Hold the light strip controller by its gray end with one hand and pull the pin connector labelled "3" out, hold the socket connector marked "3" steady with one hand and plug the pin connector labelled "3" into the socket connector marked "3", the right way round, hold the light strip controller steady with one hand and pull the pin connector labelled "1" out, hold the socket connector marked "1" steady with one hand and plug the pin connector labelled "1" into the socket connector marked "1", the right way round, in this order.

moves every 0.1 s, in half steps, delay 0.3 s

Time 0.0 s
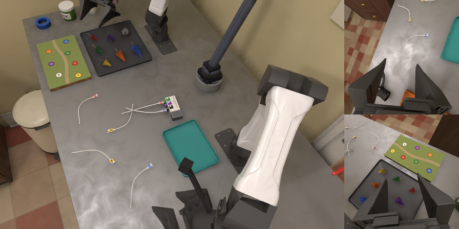C558 R427663447466571438409493541075 L499664288441578519574544551075

hold
R507498491498492501500 L500494506498504501500
R517496478498480501500 L502486516494512502500
R526492468496468501500 L503482525488522503500
R533492463496462501460 L503488525484532504487
R537492457494458502460 L503492523483538505500
R540492454494456502478 L503496523481540505500
R544492448494454502500 L503498525479540506500
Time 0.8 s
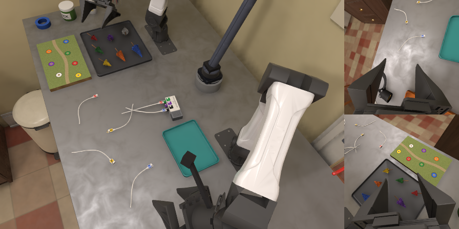C558 R430663443475570433404493528064 L500662291442578521578547542064

R548492442494456502500 L505498524479540506500
R549494440494456502500 L505498524480538508500
R554494440494456502500 L506498526480538508500
R555494437496456501500 L505498530480540508500
R555494433495456504500 L506500532481540507500
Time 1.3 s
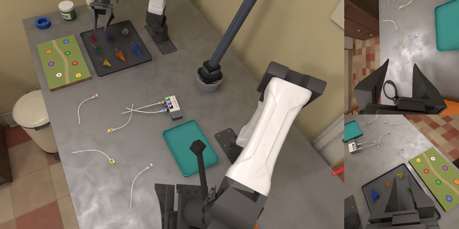C558 R439662433497568426400492497030 L500661295445579526583555511062

R554494431495456504500 L507502534482540509500
R556496429494458502500 L507502534482540509500
R559494427496458501500 L508504536482540509500
R560494429496458501500 L508504536482538509500
R562494428496456501500 L506506536483538511500
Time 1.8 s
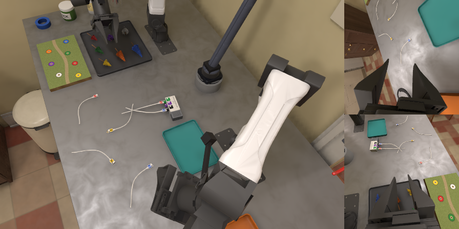C558 R451661418521566428408489463030 L501661302448579532577560477062

R561498431496456501500 L505506535481540512500
R560500435496456500500 L503506535482540514500
R559500438496456500500 L503506535482540514500
R558498440496456500500 L504508537482540514500
R556498441496456501500 L504508537482540514500
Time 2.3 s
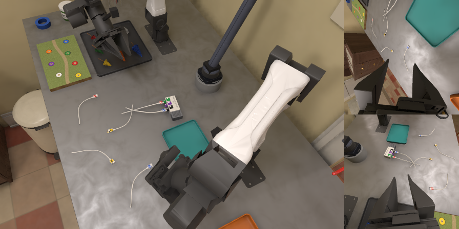C558 R467660400546565439429486431030 L502661312452579537557560444062

R551498445496456501500 L504510537482538514500
R547502451496456501500 L502510538484538515500
R543504457499454503500 L503510540484540515500
R539508463499454503500 L505510541484540515500
R533508470499454503500 L505510541484540515500
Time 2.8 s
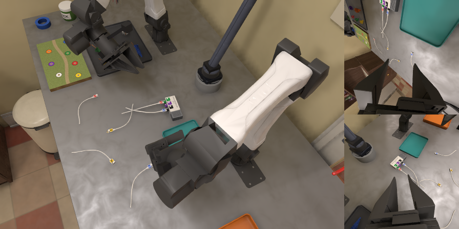C558 R479660386564563457458483411030 L503663321455579541529556423062

R527506476499456503500 L505510539484538515500
R518504484498466501500 L504510537485538517500
R510504494498480501500 L504512537485540517500
L504512537485540517500
L505512539486538519500
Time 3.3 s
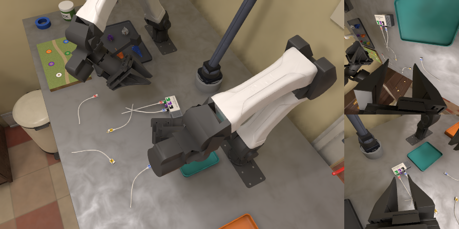C558 R487661378574564481491481402030 L504665330459579546496548413062

R498502501 L505512541488538518500
L505514539488538518500
L504514537488540518500
L503514535488540520500
L503514535488540520500
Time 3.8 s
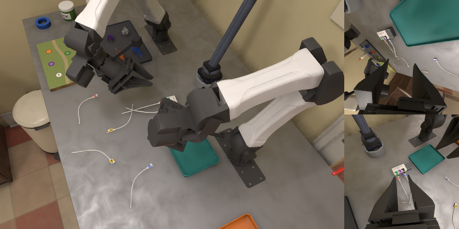C558 R488661378575564484496480402030 L505668340463578550463537415062

L503516535488538520500
L501516536488538520500
L501516534490538519500
L502518532491538521500
L502518532491538521500
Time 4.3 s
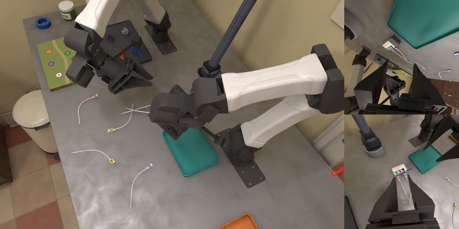C558 R488661378575564484496480402030 L506671349468577555433522429062

L501518530491538521500
L502518527491538521500
L502520527493538520500
L503524529493534520500
L503528529495524515500
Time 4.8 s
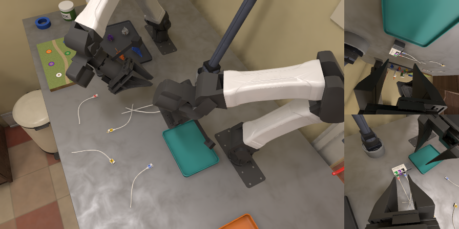C558 R488661378575564484496480402030 L507675356474577559412506452062

L504534531
L503528525501502502500
L501518513
hold
hold
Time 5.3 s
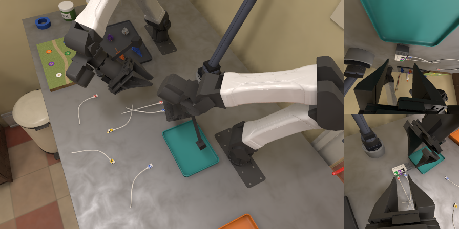C558 R488661378575564484496480402030 L508681364477576561405495471062

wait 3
L495514504
L493528509500500500500
L494536511
L497536510
L498530505500500500500
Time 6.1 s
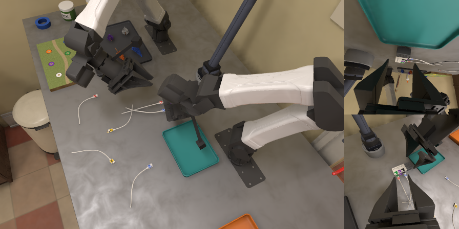C558 R488661378575564484496480402030 L508682365477575562405495470062

L496522501
hold
hold
hold
L500502500500500500460
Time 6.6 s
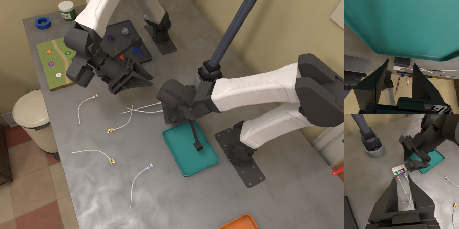C558 R488661378575564484496480402030 L507690367478575562405496471062

L500502500500500500460
L500500500500500500460
L498500501500500500490
L498500501500500500490
L500500500500500500490
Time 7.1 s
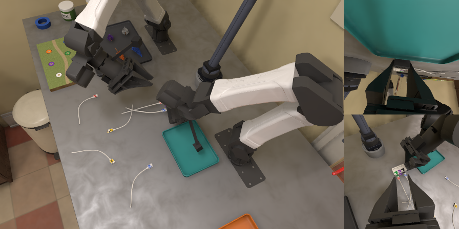C558 R488661378575564484496480402030 L507691367478576562405496471037

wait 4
R510500494504500499500 L499474496498506505500
R520498486506502498500 L500450494495512509500
R532498477509502494500 L498440490493520516500
R543500472510502494500 L499450487491526521500
R548504470510502494500 L500466485490532523500
R547508471510502494500 L502480482490532523500
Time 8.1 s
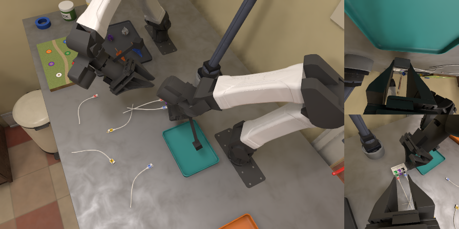C558 R490661376576564486496482402030 L507685366478576561403492475035

R539514474510500494500 L500494485490532523500
R532520479510500494500 L499500487490532523500
R520522486510500494500 L502504493494522517500
R509522490509502494500 L501502497
R504514494
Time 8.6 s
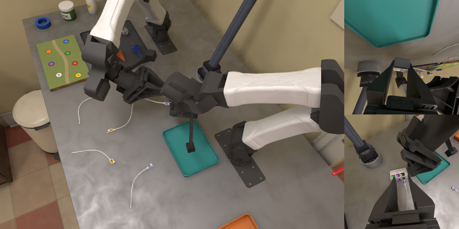C558 R500663370579561491495491400030 L507680362479577560404474501035

R500506496
hold
hold
R501500497
hold
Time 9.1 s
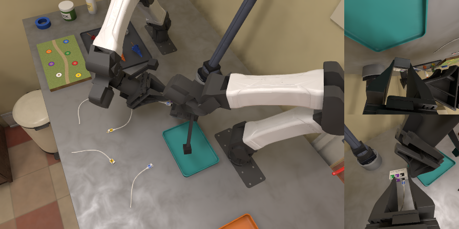C558 R502666369580560493495496400030 L507680361479578560405469508035

hold
R504520500497500497500
R505538502494498496500
R501550502493498498500
R497546499495498498500
R497538497
R497528497497500499500
R497516497
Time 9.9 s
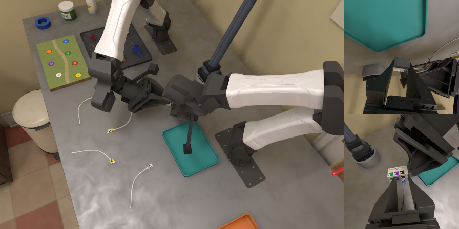C558 R502673369580559492495493400030 L507680361479578560405469508035

hold
hold
hold
hold
hold
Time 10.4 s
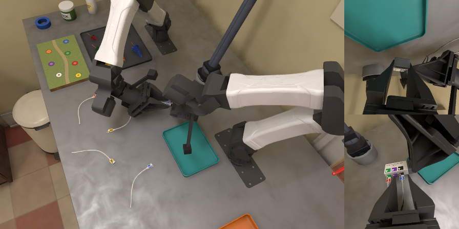C558 R502677369581559492495493400030 L507680361479578560405469508035

hold
hold
hold
R500502500498500501470
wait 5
R495500498 L519508499501502491500
R490500496497500503500 L540516497499502481500
R485500495495502504500 L558522494500502472500
R481500497495502504500 L574528490497502465500
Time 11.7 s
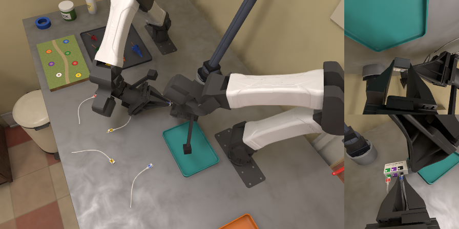C558 R502678369581558492495492400010 L507680361480578560405469508035

R478500498497502503500 L584530490497502460500
R477498501 L593530489495502455500
R481498501 L565518491498500467500
R486500501501500502500 L542510496500500478500
L523504499
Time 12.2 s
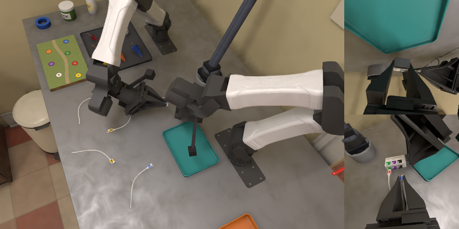C558 R498677368580560490494491401010 L515684360490580559402481509035

hold
L505500502501500497500
hold
hold
hold
hold
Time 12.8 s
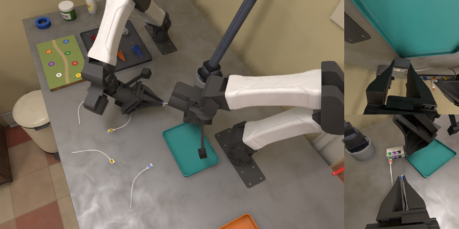C558 R496677368579560489494490401010 L522685359500582558401493509035

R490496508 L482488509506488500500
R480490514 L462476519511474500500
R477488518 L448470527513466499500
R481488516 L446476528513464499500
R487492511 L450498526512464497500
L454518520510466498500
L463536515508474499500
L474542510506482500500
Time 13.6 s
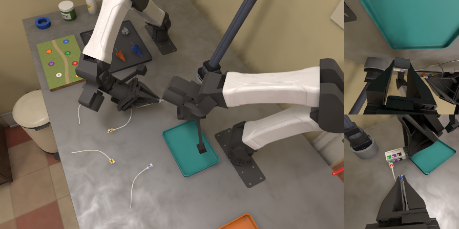C558 R493675371579560490494491401010 L514681363489578562401494490035

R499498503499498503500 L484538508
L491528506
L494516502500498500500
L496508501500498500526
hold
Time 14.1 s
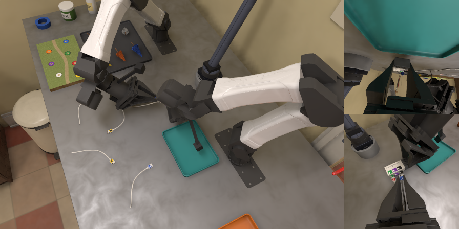C558 R492675371579560490494491401010 L507688366478575563404496471035

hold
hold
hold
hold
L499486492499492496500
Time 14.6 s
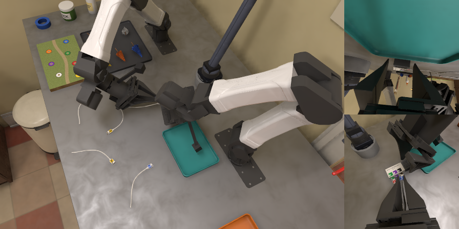C558 R492675371579560490494491401010 L506690367478575563404497471061

L498472484496484491500
L494468479494476485500
L492476475492468480500
L490482474490464476500
L489486472490464476500
L487488468490464476500
L486488465491464478462
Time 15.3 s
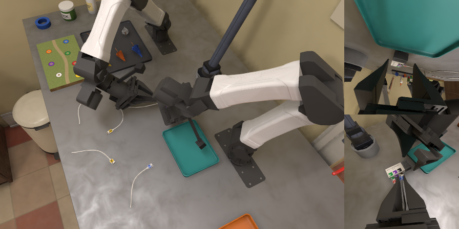C558 R492675371579560490494491401010 L506686364477577559408502461061

L485490461491462478500
L484490459490462476500
L485492461490464476500
L485494461490464476500
L486498458490464476500
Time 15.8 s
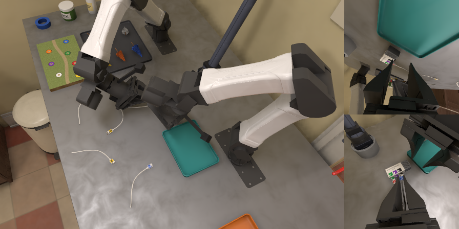C558 R492675371579560490494491401010 L503683357477586546425514436041

R499496498499500503500 L482500455491464478500
R493486483493508505500 L482500454491462478500
R483474464488518507500 L482500455490462476500
R474460446483524511500 L484500455490462476500
R467452433479528513500 L485502456490464476500
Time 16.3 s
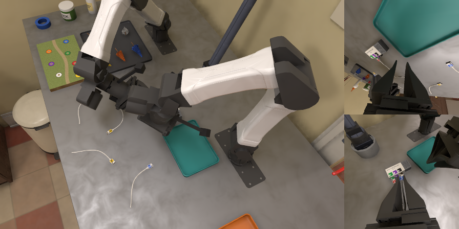C558 R492675371579560490494491401010 L499682348482592534450521416023

R461446423479528513500 L485502456490464476500
R456442416480528514500 L484504455490464476500
R457442414480528514500 L483506457490464476500
R460446415480528514500 L484506459490464476500
R461454423482526514500 L485506463491464478500
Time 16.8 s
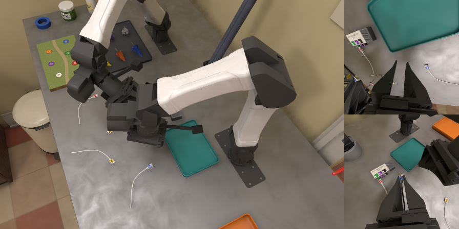C558 R487668361571564471480478404010 L495682338492597523480521404023

R465460432484524513500 L488508464491464478500
R472470445484524513500 L489510466491464478500
R479478457483524511500 L489510466490462476500
R487486473488516507500 L490510470490462476500
L492512473490464476500
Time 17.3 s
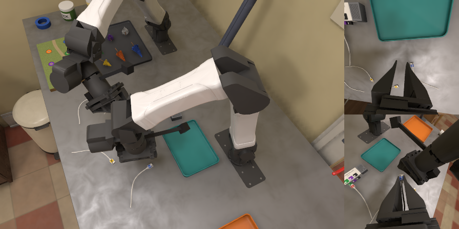C558 R477655341553565445463460416010 L491683328506599515515514402023

L493514477490464476500
L493514481491466478500
L496508489494476485500
hold
hold
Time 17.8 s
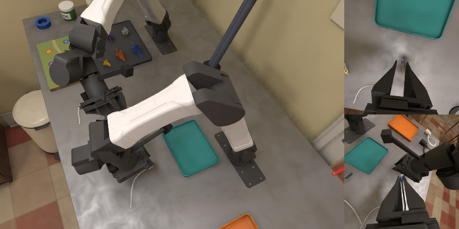C558 R474653335544562435456452424010 L489685321519597512542503409023

hold
L501502497499500498500
hold
L502500499
hold
hold
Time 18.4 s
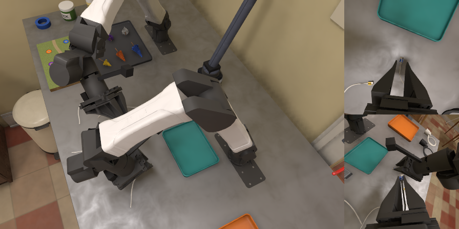C558 R474653335544562436456452424010 L488687320525596512553497415023

L502516499502500499500
L502532499504502499500
L500536500
L500530500
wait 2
L501504502
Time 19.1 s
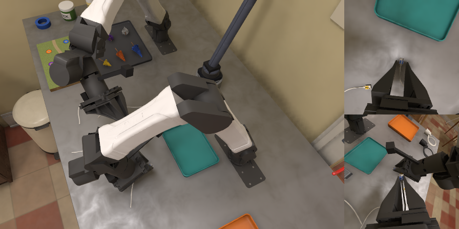C558 R474653335544562436456452424010 L488690320526596513553498415023

L501504502503500501476
L500504500
hold
hold
hold
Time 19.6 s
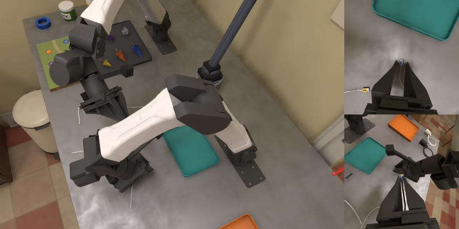C558 R474653335544562436456452424010 L488693320526596513552498415019

hold
L501480502503496501500
L503458503503488503500
L501452504506476509500
L496460501508466514500
L496468500510462515500
L497470497510460515500
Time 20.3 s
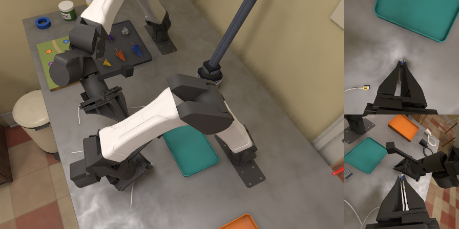C558 R474653335544562436456452424010 L488690320525596515555499417010

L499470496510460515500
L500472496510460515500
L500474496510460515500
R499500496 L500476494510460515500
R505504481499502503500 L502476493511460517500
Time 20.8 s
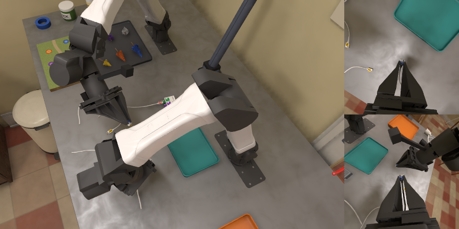C558 R474653335544562436456452424010 L488682319508596527576511436010

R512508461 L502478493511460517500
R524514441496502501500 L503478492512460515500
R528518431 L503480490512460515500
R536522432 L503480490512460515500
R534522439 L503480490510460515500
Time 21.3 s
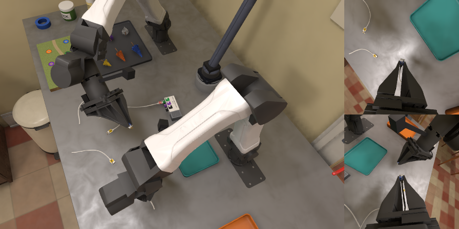C558 R475653332544562435456452424010 L489676317486593533590526464010

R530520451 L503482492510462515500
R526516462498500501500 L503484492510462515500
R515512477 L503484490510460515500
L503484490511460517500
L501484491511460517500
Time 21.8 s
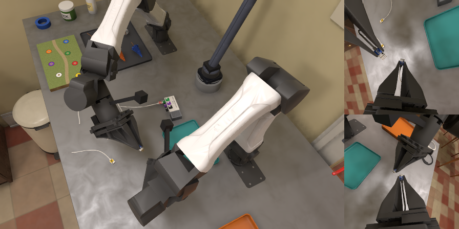C558 R483658318543562434456451425010 L490672315465588533592538496010

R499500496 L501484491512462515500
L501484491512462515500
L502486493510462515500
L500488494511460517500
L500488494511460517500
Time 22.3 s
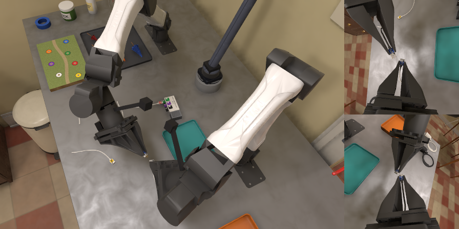C558 R485659316544561434457450425010 L490669313446580525583548528010

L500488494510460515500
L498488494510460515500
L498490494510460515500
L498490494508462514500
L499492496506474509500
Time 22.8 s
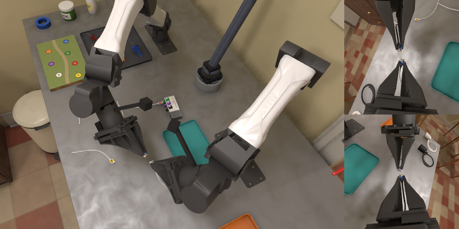C558 R485659316544561434457450425010 L491667311432572514566553553010

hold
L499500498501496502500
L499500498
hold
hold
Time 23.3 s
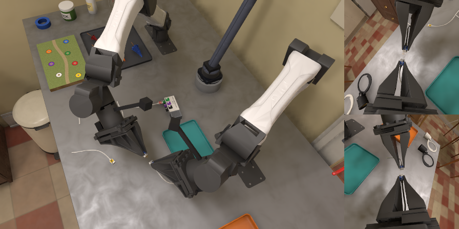C558 R485659316544561434457450425010 L490664310424565499545553572010

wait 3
R477492492 L501500497497508486500
R458482486500500500500 L503502497495516472500
R447474485 L503506497494522464500
R445472485 L503510497496524463500
R451474485 L504518494496524463500
R459480488 L503524492496522463500
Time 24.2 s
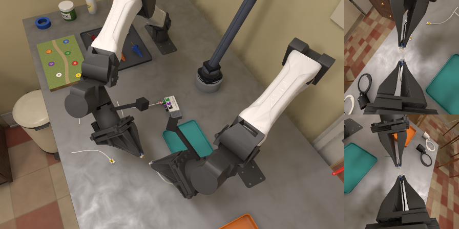C558 R481657314543561434456450425010 L491664310429570501551551569010

L505534491494522464500
R491498499 L505540491494522464500
L505548491493522462500
R503502501501498497500 L503552492495522461500
L504560494496522463500
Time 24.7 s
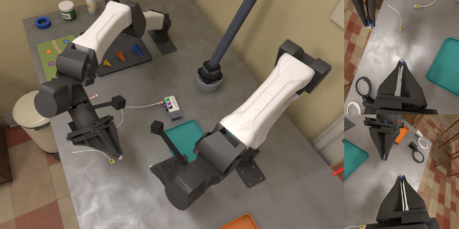C558 R471652311543561433457449425010 L491669309453588510575534556010

L504564494495522465500
L503568492495520470500
L503566490496514478500
L502554493497508488500
L500540496
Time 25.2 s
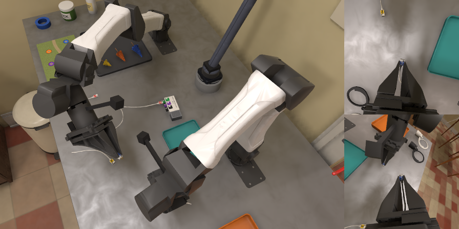C558 R471651311543561434456450425010 L492681307482598512591512541010

L499524498
L500512500499502498514
hold
hold
L499502498498500501500
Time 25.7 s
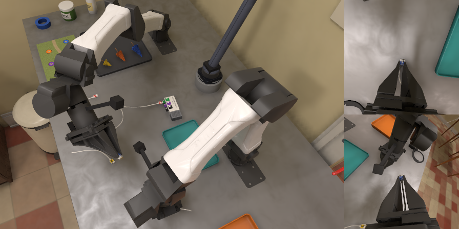C558 R471651311543561434456450425010 L492692306492599511594503535010

hold
hold
L502500499
hold
hold
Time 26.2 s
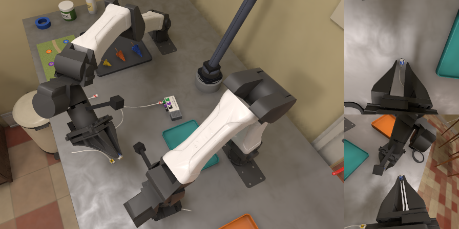C558 R471651311543561434456450425010 L492693306493599511594503534024

R503496523500502500500 L499480503512502502500
R505490545500506500500 L500460506524502506500
R513484566498508501500 L499458509536504509500
R513492572499508503500 L501470508539504512500
R511504567501506502500 L500486506542504514500
R506508554500506500500 L500498504539504512500
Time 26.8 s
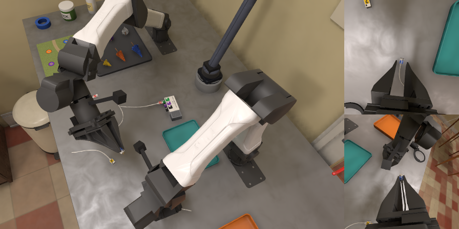C558 R471651314543561434455451426010 L492690306491598517594502534024

R502506532 L499504503527504509500
L498502501
hold
hold
hold
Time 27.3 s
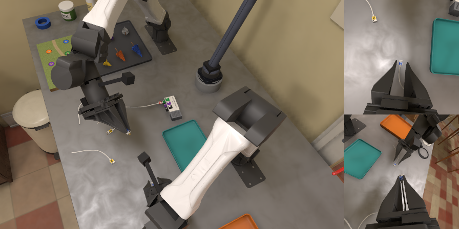C558 R474652328540561432452450428010 L492687308484587546595501531024

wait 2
L500520500500500500500
L502538499499500498500
L502542499
L500532500
L500520500
hold
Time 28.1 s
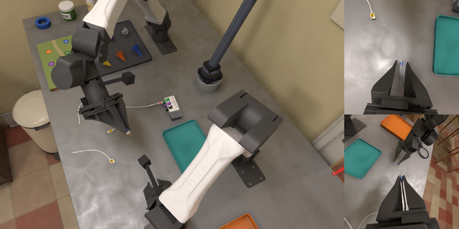C558 R474652328540561432452450428010 L492691307485587546595500531024

hold
L500506500497500499476
hold
L497506497
hold
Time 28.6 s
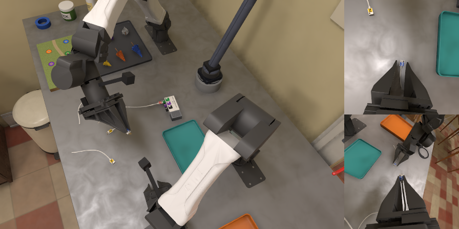C558 R474652328540561432452450428010 L492693307484587546595500531023

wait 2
R503500492 L497480497497496503500
R507504486 L495454498497490508500
R505508481 L494436500496482517500
R508512477501500502500 L492434501495476526500
R509514475 L493436503495472530500
R510516470 L491438504495472530500
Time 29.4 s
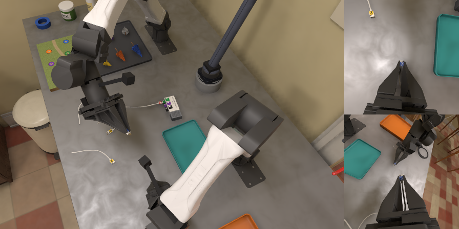C558 R474652327539561432452450428010 L492690308482587545594502534010

R512518471 L492444507495470530500
R513516473 L493450509495472530500
R514512475 L494454511495472530500
R513510478 L491456510495472532500
R513508480501502502500 L490462513495472532500
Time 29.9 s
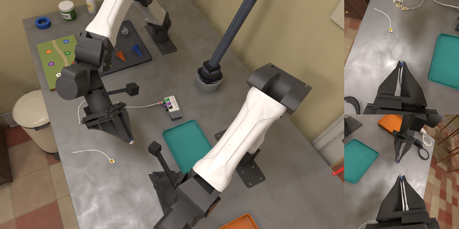C558 R477655322539562432453450427010 L490676308455583534582523552010

R512508482 L490466513495472530500
R511506485 L490472508495470530500
R510506487 L489476504494472528500
L493484503495482519500
hold
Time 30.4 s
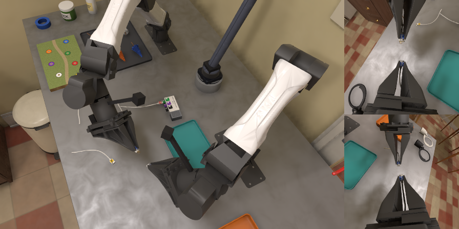C558 R480657317539562432453450427010 L489666311431570517561544566010

L499498498499496503500
hold
hold
hold
hold
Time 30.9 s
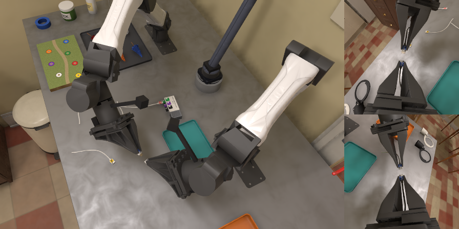C558 R482658316539562432453450427010 L487663312421561506546553572010

hold
hold
R503508492503502501500
R508514488506502504500
R510514487 L499500498
R507510491505502502500
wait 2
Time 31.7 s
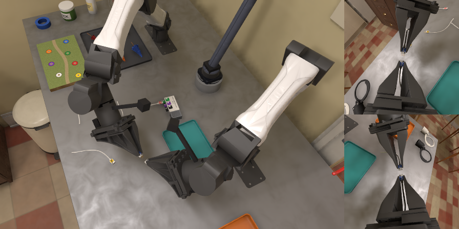C558 R483659315538564433453451427010 L487663312421561506545553572010

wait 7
R502504499
R502502499500502500500
R503504497
R504502494
hold
R500500496
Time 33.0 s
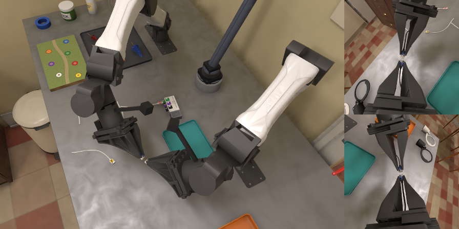C558 R484660314537565434453451426010 L487663312421561506545553572010

hold
hold
hold
hold
hold
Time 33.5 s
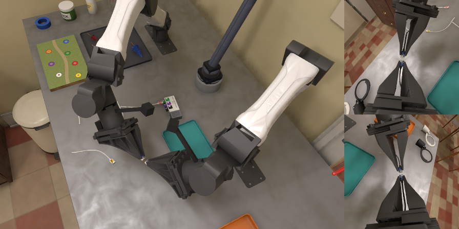C558 R484660313537565433453451426010 L487663311421561505545553572010

R506502500499498498500 L496494501501502502500
R513502499 L495488504500504504500
R517502500501496497500 L494486507500504506500
R520502501500496496500 L493482509501506508500
R525502499500494496500 L492478512502508510500
R533502498500492494500 L490472517501512514500
R543502496497488493500 L488464524503518518500
R554500496496486491500 L487456533503522523500
R561498495496484491500 L485448538504526526500
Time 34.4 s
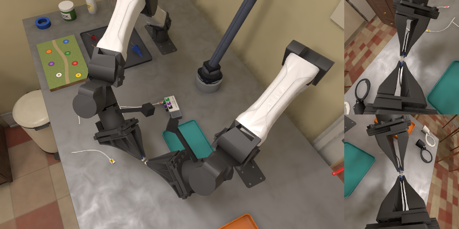C558 R485660313537565433453451426010 L487663311421561505545553572010

R563496497496482489500 L485440543505528530500
R562494499 L483440543506530532500
hold
hold
hold
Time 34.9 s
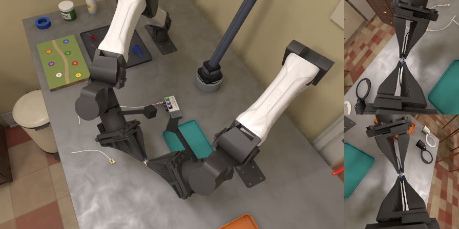C558 R488661312538564434454451426010 L487663311421561505546554571010

R534494504496488491500 L489458532507520523500
R512496504500494494500 L493476520508512514500
R500494504501500497500 L497488510505506507500
R489494504502502499500 L499498503505500502500
R483494505500504500500 L501504497504498499500
R480494504500506500500 L502508495501496497500
R486496503 L502508495
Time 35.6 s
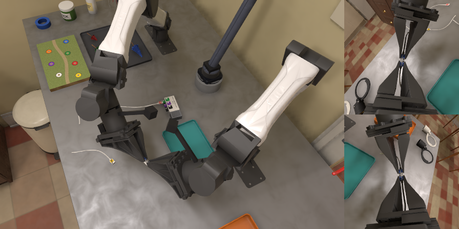C558 R487661312537565434454451426010 L488664311422562504546552572010

R490496502
R502496499500500500500 L497498499500500500500
R512498497499496498500 L495490504500504504500
R514496497 L495490504
R508498499 L497492503
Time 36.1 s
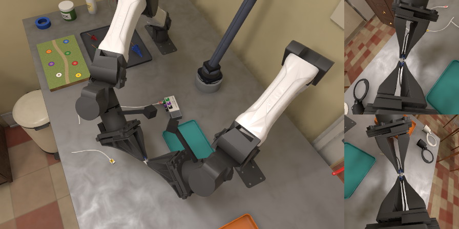C558 R485660313536565433452451427010 L488664311422562505546551573010

L499494503499502503500
hold
hold
R506500500499498498520
hold
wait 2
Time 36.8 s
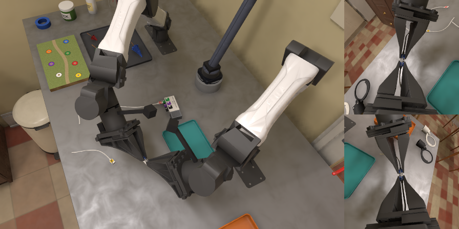C558 R486660313537565433453451426010 L487663311421561505546552572010

R505492507
R506476515
R504458526
R497448536
R491450538500498500500 L499496503501508497500
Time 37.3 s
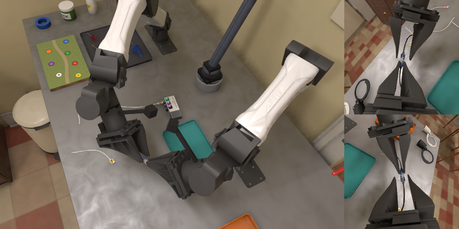C558 R486660313537565434453451426030 L487663311421561505546552572010

R484460536 L503496501503518486500
R488472529 L506500500506526476500
L510506498505528470500
L509514496505528470500
L510522494505528470500
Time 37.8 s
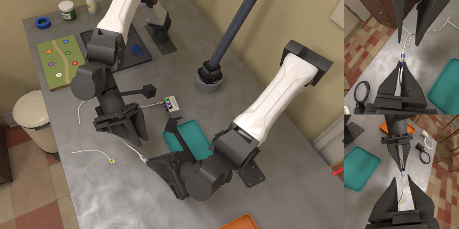C558 R484650320537565433454451426030 L488663311425566511553549569010

L510532492505530470500
L510540492503530469500
L510546492503530469500
L510554492503528469500
L510560494505528470500
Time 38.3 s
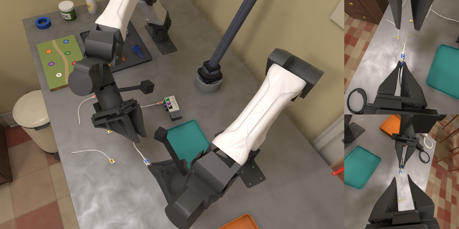C558 R484649321537565433453451426030 L489667310445579527575533557010

L509566494505528470500
L506570493502526473500
L503568492501520480500
L502560493500514489500
L502550495
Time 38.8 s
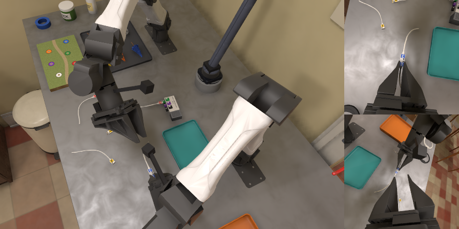C558 R484649321537565433453451426030 L491681308476588541593508537010

L501534497499502498500
hold
L502508499499500498514
hold
hold
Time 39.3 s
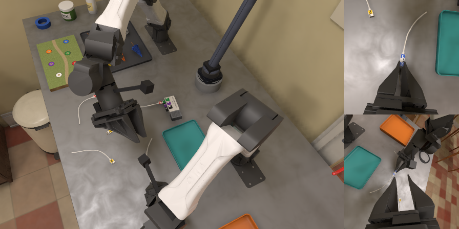C558 R484649321537565433453451426030 L492692307485589543595502530010

hold
hold
hold
hold
hold
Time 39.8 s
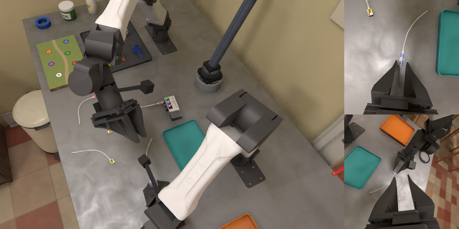C558 R484649321537565433453451426030 L492693307485589543595502530024

hold
R506500509500486504500
R510504515498474512500 L502500499
R514508518498464518500 L502482499
R515512522499462520532 L503460501
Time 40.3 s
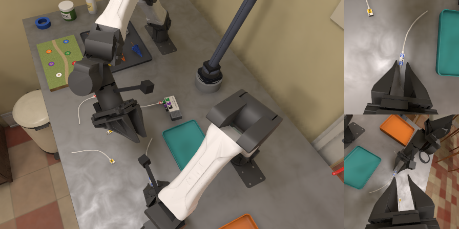C558 R484649321537565434454451426030 L492693307485589543595502530024

R518514523499460520500 L503446501499500498500
R518516525501460519500 L503444501499500498506
R517518528500460522500 L503450501
R519520531500460522500 L502460499
R520522533500460522500 L502476499
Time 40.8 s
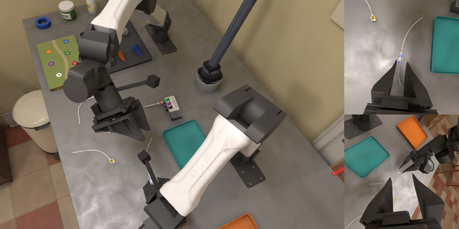C558 R487651326544570444484445418061 L492685308486589543595501530025

R520522535500460522500
R518524536500460522500
R519526538500460522500
R519528538500462522500
R522526539500462522500
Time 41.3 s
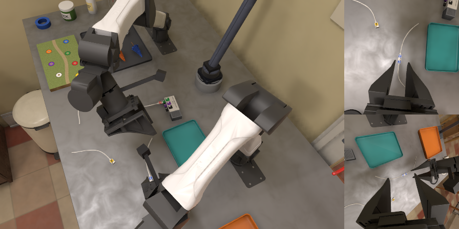C558 R491655333547578459520445419062 L492679308486589543595501530030

R522526539500460522500
R522526539500460522500
R524526538500460522500
R523528536500460522500
R520526535498460522500
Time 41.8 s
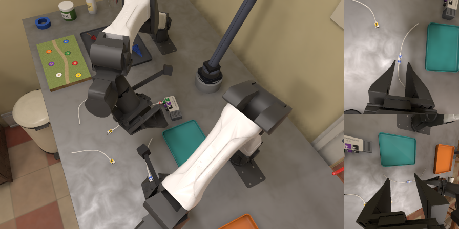C558 R496660341545585473553450432062 L492679308486589543595501530030

R520526535496460523500
R518526534496460523500
R515526533496460523500
R516526530498460522500
R516526530498460522500
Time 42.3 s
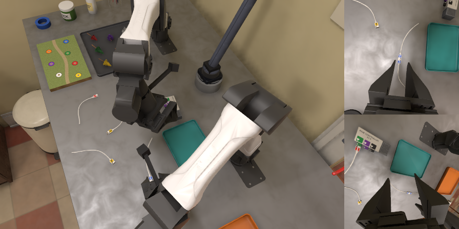C558 R502667350536592485580461453062 L492679308486589543595501530030

R515526528497462520500
R515524528497460520500
R515524526495460521500
R511524523496460523500
R511524522498460522500
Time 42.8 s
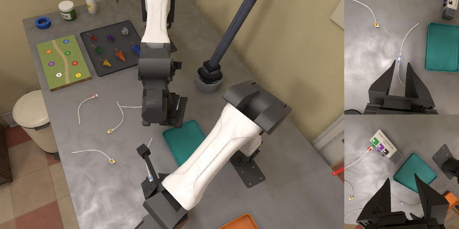C558 R505673356525597493594474478062 L492679308486589543595501530030

R511524517498460522500
R508522514497460520500
R506520510497462520500
R503512507499474513500
R501504502498488507500
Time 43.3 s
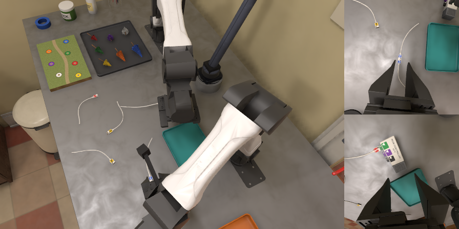C558 R509679362508600497599493513062 L492679308486589543595501530030

hold
hold
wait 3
R495514498
R491530499500498500500
R491538499
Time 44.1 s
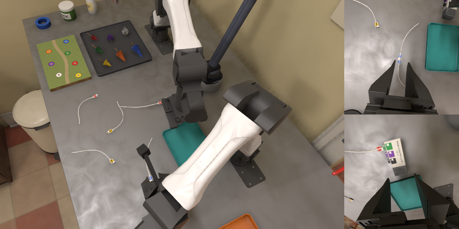C558 R510682364500600498596500527062 L492679308486589543595501530030

R493538498
R496534500500498500500
R497526499
R499516498
hold
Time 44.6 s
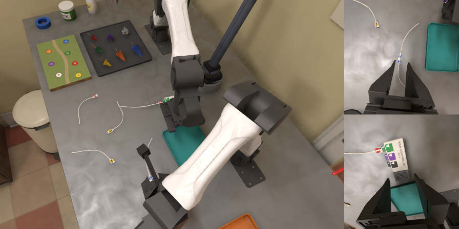C558 R508687364501600498596500527062 L492679308486589543595501530030

hold
R498504501500498500460
R498504501500498500460
R500502500500500500460
R499502498500500500490
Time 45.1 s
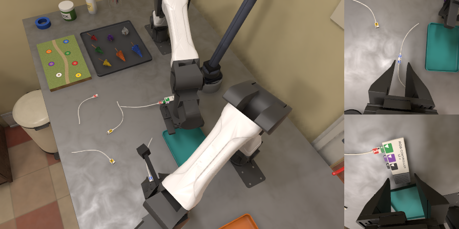C558 R508691364500600498596500528058 L492679308486589543595501530030

R499500498499500498490
R499500498499500498490
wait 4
R499474503498496501500 L493490526502500499500
R497448508497492503500 L485480555504500499500
R492438507490482506500 L481472587510506498500
R490448508484470508500 L478466608516514496500
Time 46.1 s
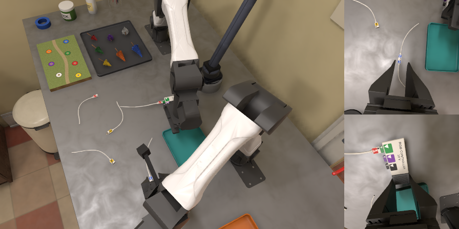C558 R508691364501600498596500528036 L492679308486589543595501530030

R488458513481464512500 L480462618520518496500
R485462517481462512500 L481458620520520496500
R482466520479462513500 L482458619519518495500
R480472521479462513500 L482460617519518495500
R478476521481464512500 L480460618519520495500
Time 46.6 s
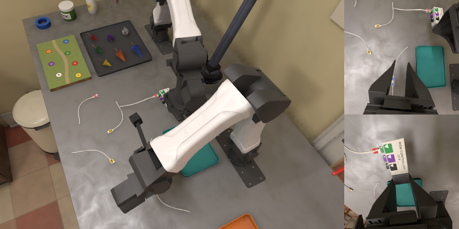C558 R506679366496599488589509545036 L487672330492585553598497521030

R478480521481464512500 L477460617519520495500
R478484521479464513500 L478460618521522494500
R478488521479462513500 L480462618522522496500
R478492521479462513500 L483468610524524495500
R479494519479462513500 L486476600524524495500
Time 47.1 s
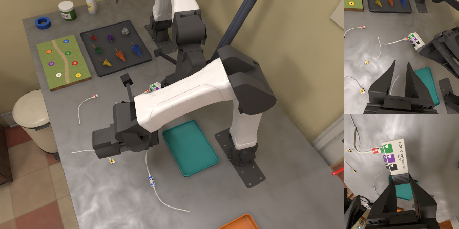C558 R502674371494596471571524567036 L482663357504576565600492504030

R481496518479462513500 L487488582524524495500
R486498514480462510500 L490496562522524496500
R490500513480462510500 L495500536516516498500
R492500507480464510500 L498500518
R494500502486476508500
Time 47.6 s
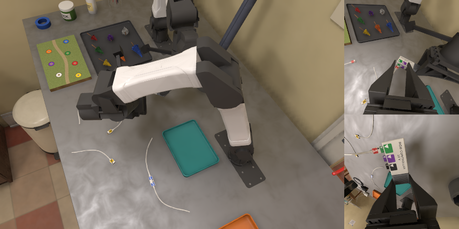C558 R498673376497589455545541579036 L478657380520563575598490483030

hold
hold
hold
hold
hold
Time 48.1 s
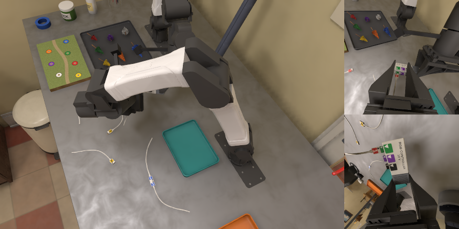C558 R496673378502585447527551582036 L478658383524559577597490477030

hold
L494522491504502499500
L491548482505504496500
L494562474
L498560473504504499500
L501550476502502499500
L502538482
L502522488
hold
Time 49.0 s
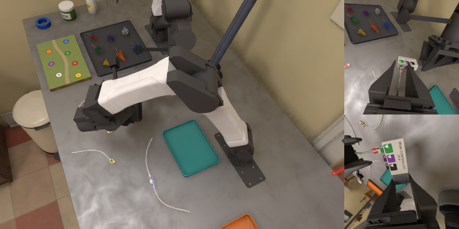C558 R496673378502585447527551582036 L477667379527557578596489475030

hold
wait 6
L503506503
L505506507497502499500
hold
hold
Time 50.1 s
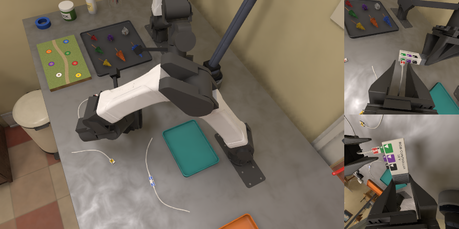C558 R496673378502585447527551582036 L477672377527556578596489475030

hold
L500502500500500500470
hold
hold
hold
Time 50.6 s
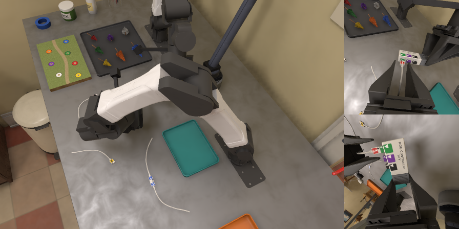C558 R496673378502585447527551582036 L478672378528557577596488474030

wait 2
R503512518507502497500 L497496499501498502500
R504526537519506493500 L494492496503496501500
R502534553527508492500 L493488494
R503542568533510491500 L493484492503496501500
R505546578537512490500 L492482490504496500500
R503548585541514488500 L491480488
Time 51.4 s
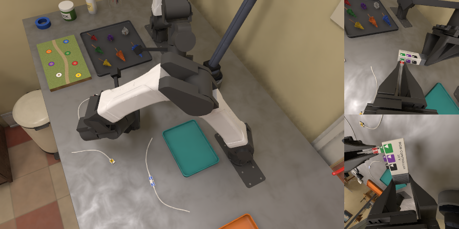C558 R497673379502585447528550582036 L478672377528557578596488475010

R502536570533512491500 L496480491504498500500
R504520543519508495500 L497484493504498500500
R503512525
R501506513
hold
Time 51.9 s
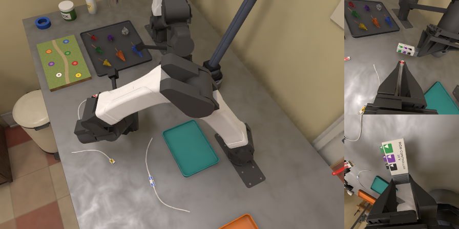C558 R497679388504592461534536587036 L476670375526556578596489476010

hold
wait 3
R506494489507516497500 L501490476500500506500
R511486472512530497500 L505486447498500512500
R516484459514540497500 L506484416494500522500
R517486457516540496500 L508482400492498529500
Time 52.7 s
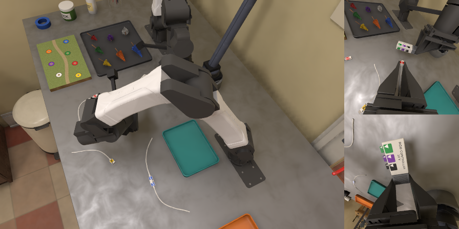C558 R497681392504594466536530588036 L476669374526556579597489477010

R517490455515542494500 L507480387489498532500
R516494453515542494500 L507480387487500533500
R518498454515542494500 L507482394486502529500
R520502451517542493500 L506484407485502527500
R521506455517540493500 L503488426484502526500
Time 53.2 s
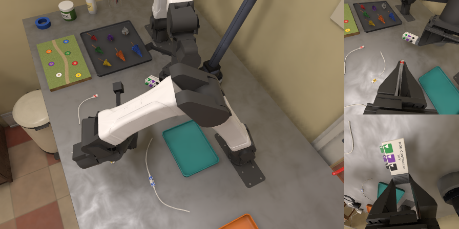C558 R501678383500597476561519577036 L477666356514562577597505478010

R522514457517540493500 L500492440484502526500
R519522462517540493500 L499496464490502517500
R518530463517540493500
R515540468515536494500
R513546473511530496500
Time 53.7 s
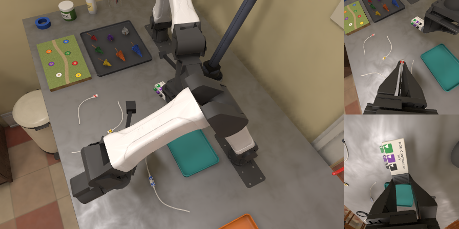C558 R505679372499599488583508555036 L477663336500572569594524475010

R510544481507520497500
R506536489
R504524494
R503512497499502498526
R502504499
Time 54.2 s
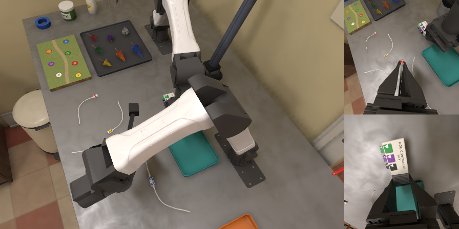C558 R509687364501600497594500533036 L477663334498573568593526475010

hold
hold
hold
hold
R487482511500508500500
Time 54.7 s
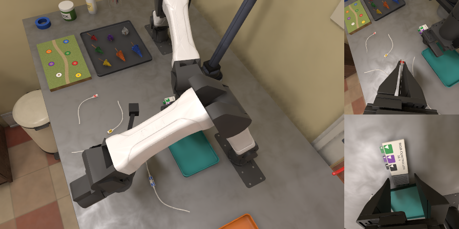C558 R509691363501600498595499531062 L477663334498573568593526475010

R472466522502516499500
R457458532504526499500
R447464536504536499500 L499498498497498503500
R437472538504542499500 L495494509500492511500
R429478539503544497462 L488490520504486520500
R419480541503544497500 L481488527505480528500
R413480541503544497500 L478488530504478533500
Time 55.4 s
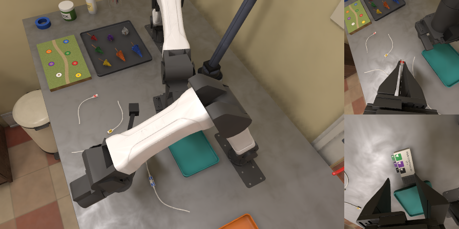C558 R502685368501600499599499517062 L477662334497574568593527475010

R407484541504544499500 L477488535502478533500
R406488539504544499500 L477488539504480533500
R404492536504544499500 L478488541505480535500
R406496529503546497500 L478488541505480535500
R408498523505546496500 L478490541502478533500
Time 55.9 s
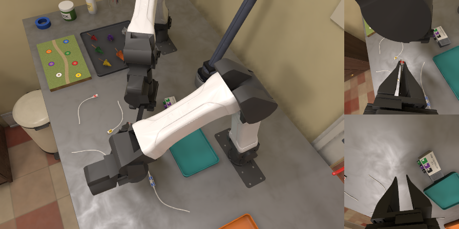C558 R483680377503600501598497482024 L473661340472569566588546489010

R412502517505544496500 L477492539502478533500
R417506513506544498500 L477494539502478533500
R422508509504544499500 L478492537502478533500
R429510505503544497500 L479492534502478533500
R434512502503544497500 L481492529502478533500
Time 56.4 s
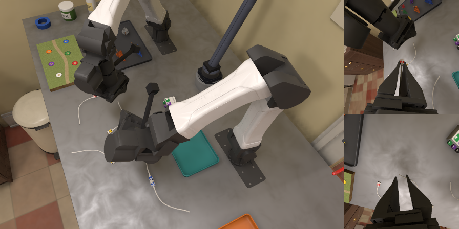C558 R462679383504600502587497451024 L468659348446558561575566502010

R442516499505544496500 L484496524503478535500
R450518498506544498500 L486498519504480533500
R458518497504544499500 L492498512504486522500
R465516499504542499500
R480512499501528497500
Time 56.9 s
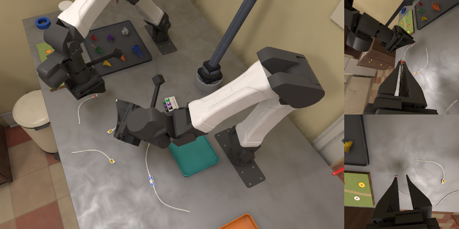C558 R443682384507600503563498422024 L463658356421537549550585516010

R491506499501514497500
hold
hold
hold
hold
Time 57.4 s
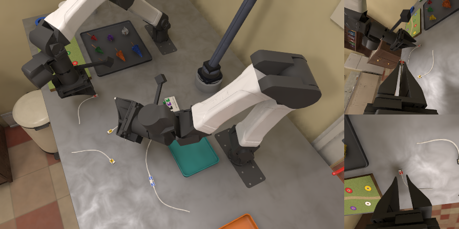C558 R437685384508600503541499409024 L462658358415529545541589520010

hold
R502520499502498499500
R503540501502494499500
R501544504
R501534504
R501520502
hold
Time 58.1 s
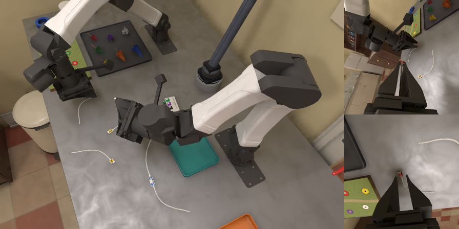C558 R436689384509600504542500409024 L462658358415529545541589520010

R498506501
hold
R500504500503498501476
hold
hold
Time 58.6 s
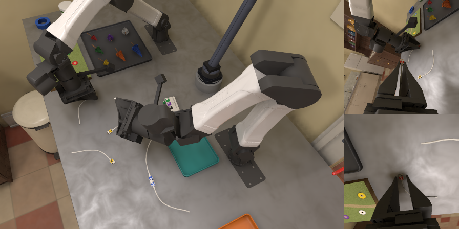C558 R437693384509600504542500409024 L462658358415529545541589520010

R498502501500500500500
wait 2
R504480500497504499500 L498502501
R506458498492508497500 L498504501
R508450493481516497500 L496504501
R506456487474524495500 L494504502
R506464487470528495500 L493504505
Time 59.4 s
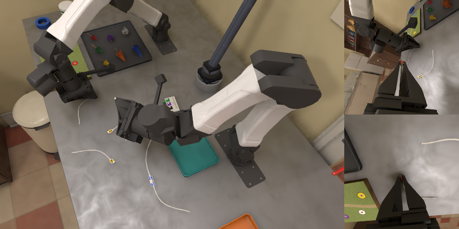C558 R437692384509600504542500409010 L462658358415529545541589520010

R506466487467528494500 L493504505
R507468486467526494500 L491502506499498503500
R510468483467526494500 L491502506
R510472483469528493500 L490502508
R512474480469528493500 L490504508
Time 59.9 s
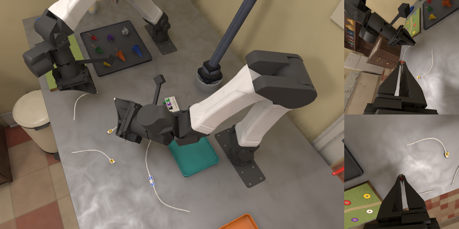C558 R438683382511598484526481405010 L461659359416529545541589520010

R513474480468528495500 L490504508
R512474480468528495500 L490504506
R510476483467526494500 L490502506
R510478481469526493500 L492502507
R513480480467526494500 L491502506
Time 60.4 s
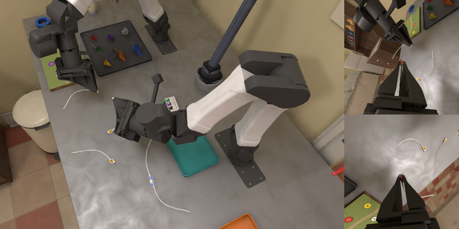C558 R440676378509590458504457410010 L460661361415529544541589520010

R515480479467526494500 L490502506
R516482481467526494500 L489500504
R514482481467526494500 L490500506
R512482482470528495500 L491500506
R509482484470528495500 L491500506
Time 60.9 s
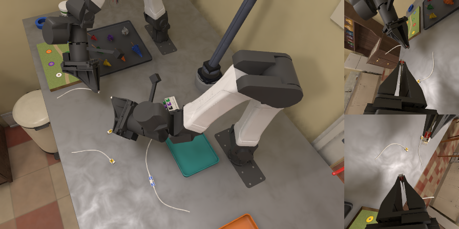C558 R443672374501576436484437424010 L458662362415529544541589520010

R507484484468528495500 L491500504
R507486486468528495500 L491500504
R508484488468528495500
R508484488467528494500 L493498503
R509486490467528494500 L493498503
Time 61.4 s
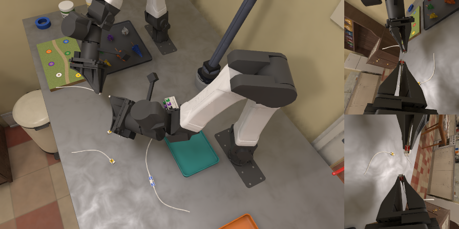C558 R446669371490561421468423445010 L457663364415529544541589520010

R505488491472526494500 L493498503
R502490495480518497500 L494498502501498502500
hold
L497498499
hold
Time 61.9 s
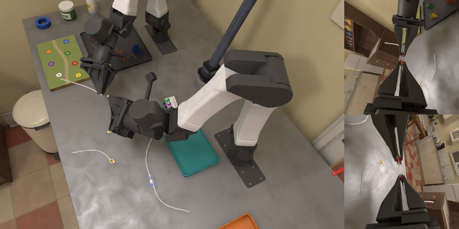C558 R448666368472539412454414477010 L455663364415529544540589520010

R500500500
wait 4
L491502499508512503500
L487506499513522506500
L486508501516526507500
L487506505514522507500
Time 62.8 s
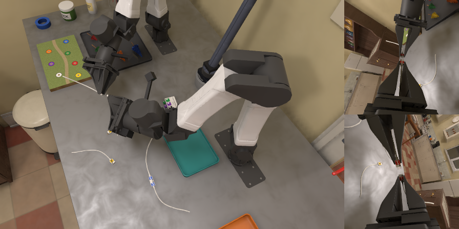C558 R448666368469535412453414482010 L455663365415528544540590520010

L491504504509514505500
hold
hold
L501498502502502499500
hold
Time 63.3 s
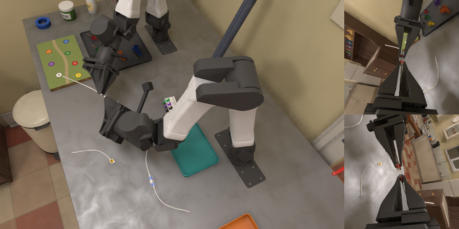C558 R448666368469535412453414482010 L452665365422520559539589522010

hold
L500500500
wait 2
L497500499
L496502500
L493504503500500500500
L491504506
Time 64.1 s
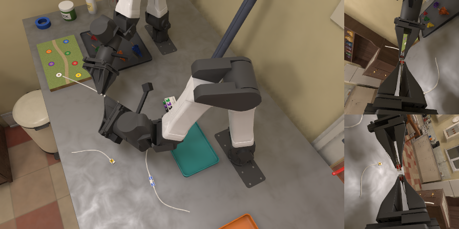C558 R448666368469535412453414482010 L452665365422520560539589522010

L493502503
hold
hold
hold
hold
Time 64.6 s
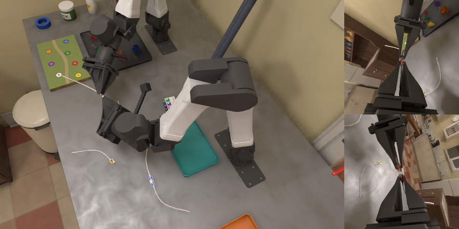C558 R448666368468536412453414482010 L451665366423520560539589521010

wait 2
R507496497497496499500 L496498500500498500500
R514494497497492497500
R516494496497490497500 L494498500
R519492495497488497500 L494498500
R527486492493484498500 L492500501500496500500
R537480490491480499500 L493504503499496498500
R551470486487472499500 L491508506499496496500
R562460482482466498500 L490512506
R574452479480460499500 L488514507499496496500
R582448478478456498500 L488514507
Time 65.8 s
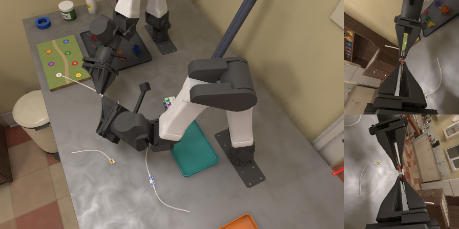C558 R448665368469535412453414482010 L450665366422520560539589522010

R581446481478456498500 L489514504496494495500
hold
hold
hold
R554462485482468498500 L493504498497496499500
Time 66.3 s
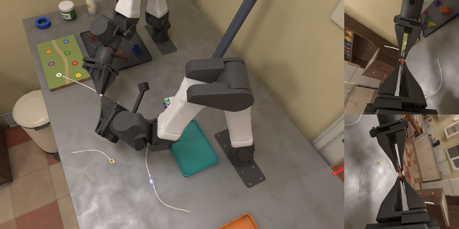C558 R449665367470536412453414481010 L449666367423520560540589522010

R531478492488480498500 L497500497500498500500
R513490499495490498500 L499496496
R498500505497498499500 L500494496501500502500
R490506506502504499500 L502494495
R484512508504508499500 L503494497
R485512506504508499500
R487510505
R498500501500500500500 L498496501
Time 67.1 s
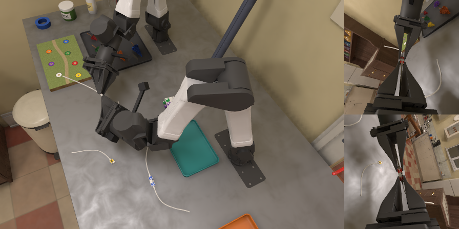C558 R448666368468537412452414481010 L450666367423520561540589522010

R509490496498494501500 L496498501498500501500
R510490494496494501500 L496500501
hold
L497500499500498500500
hold
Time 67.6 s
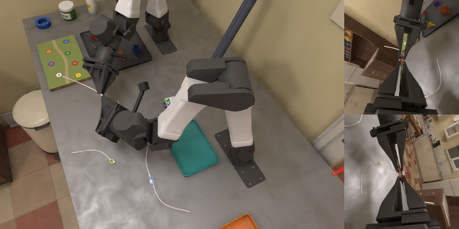C558 R448666368469536412452414481010 L450666367423520560540589521010

L497500499
hold
hold
L497500499500498500520
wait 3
L507494502
L525486509
L545474515
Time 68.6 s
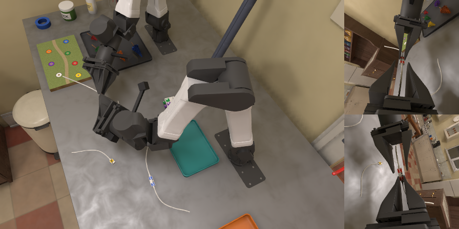C558 R448666368469536412453414481010 L450666367423520560540589521030

L557468514
R500494500504492500500 L558468511501498497500
R496496506515484500500 L552474507
R496498510526476500500 L538482502
R494502513530472501500 L520492501
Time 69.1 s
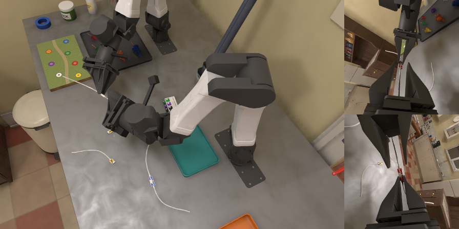C558 R448666368470536412453414481010 L458661369423520560540589522030

R494504513532472500500
R493502514532472498500
R491504516532472498500
R492506518530470499500
R492510518530470499500
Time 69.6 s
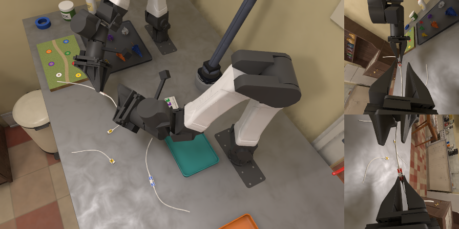C558 R447666370486555417459421455010 L464657370422520560540589522030

R490512517532472500500
R490514517532472500500
R488516518532472500500
R488520520532472500500
R490522519532472500500
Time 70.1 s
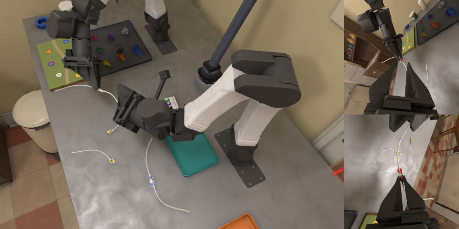C558 R444668373502572431471434431010 L464657370423520560540589522030

R490524519532472500500
R488526520532472500500
R489528521534470499500
R490528519534470499500
R490530519532472500500
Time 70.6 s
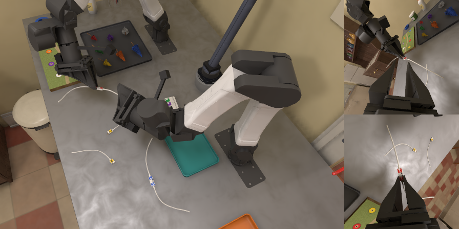C558 R441672378516588456491457410010 L464657370423520560540589522030

R490534517532472500500
R491538516532472498500
R493540516532470498500
R493542516530474499500
R493546514526478500500
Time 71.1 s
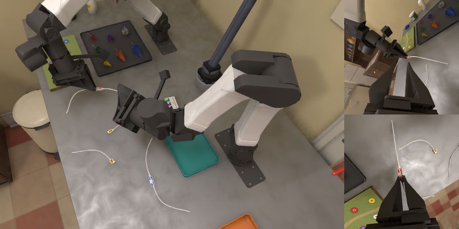C558 R439679382523596484512481403010 L464657370423520560540589522030

R493546509518484502500
R492542507507492502500
R493530505
hold
R498508501500498500514
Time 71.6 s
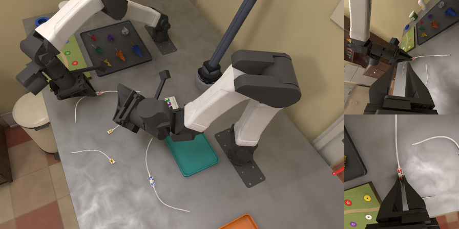C558 R437689384524597507528500404010 L464657370423520560540589522030

hold
hold
hold
hold
hold
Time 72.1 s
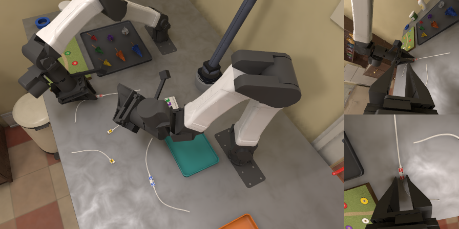C558 R437692384524597507529500404024 L464657370423520560540589522030

R502472506501500502500
R509440512499500503500
R516418524494500507500
R522416534491500510500
R525428542489500511500
R522444539489500511500
R513468527
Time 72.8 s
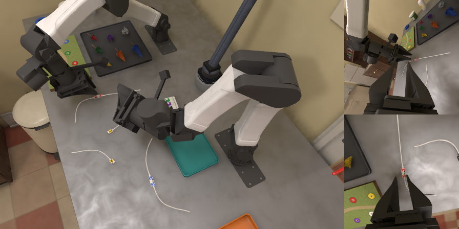C558 R438683386522597505529499404024 L464657370423520560540589522030

R505486513
hold
hold
hold
hold
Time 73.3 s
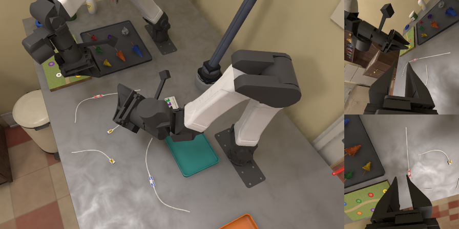C558 R443672393517599499529495404024 L464657370423520560540589522030

hold
hold
hold
hold
hold
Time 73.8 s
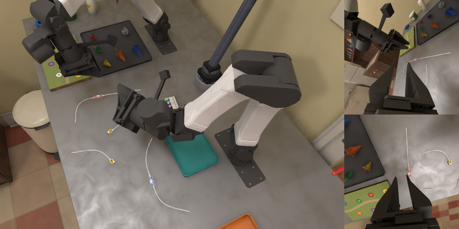C558 R443672393517599499529495404024 L464657370423520560540589522030

hold
hold
hold
hold
hold
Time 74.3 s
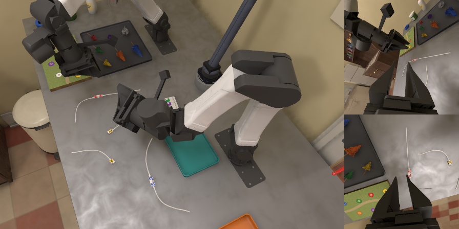C558 R443672393517599499529495404024 L464657370423520560540589522030

done
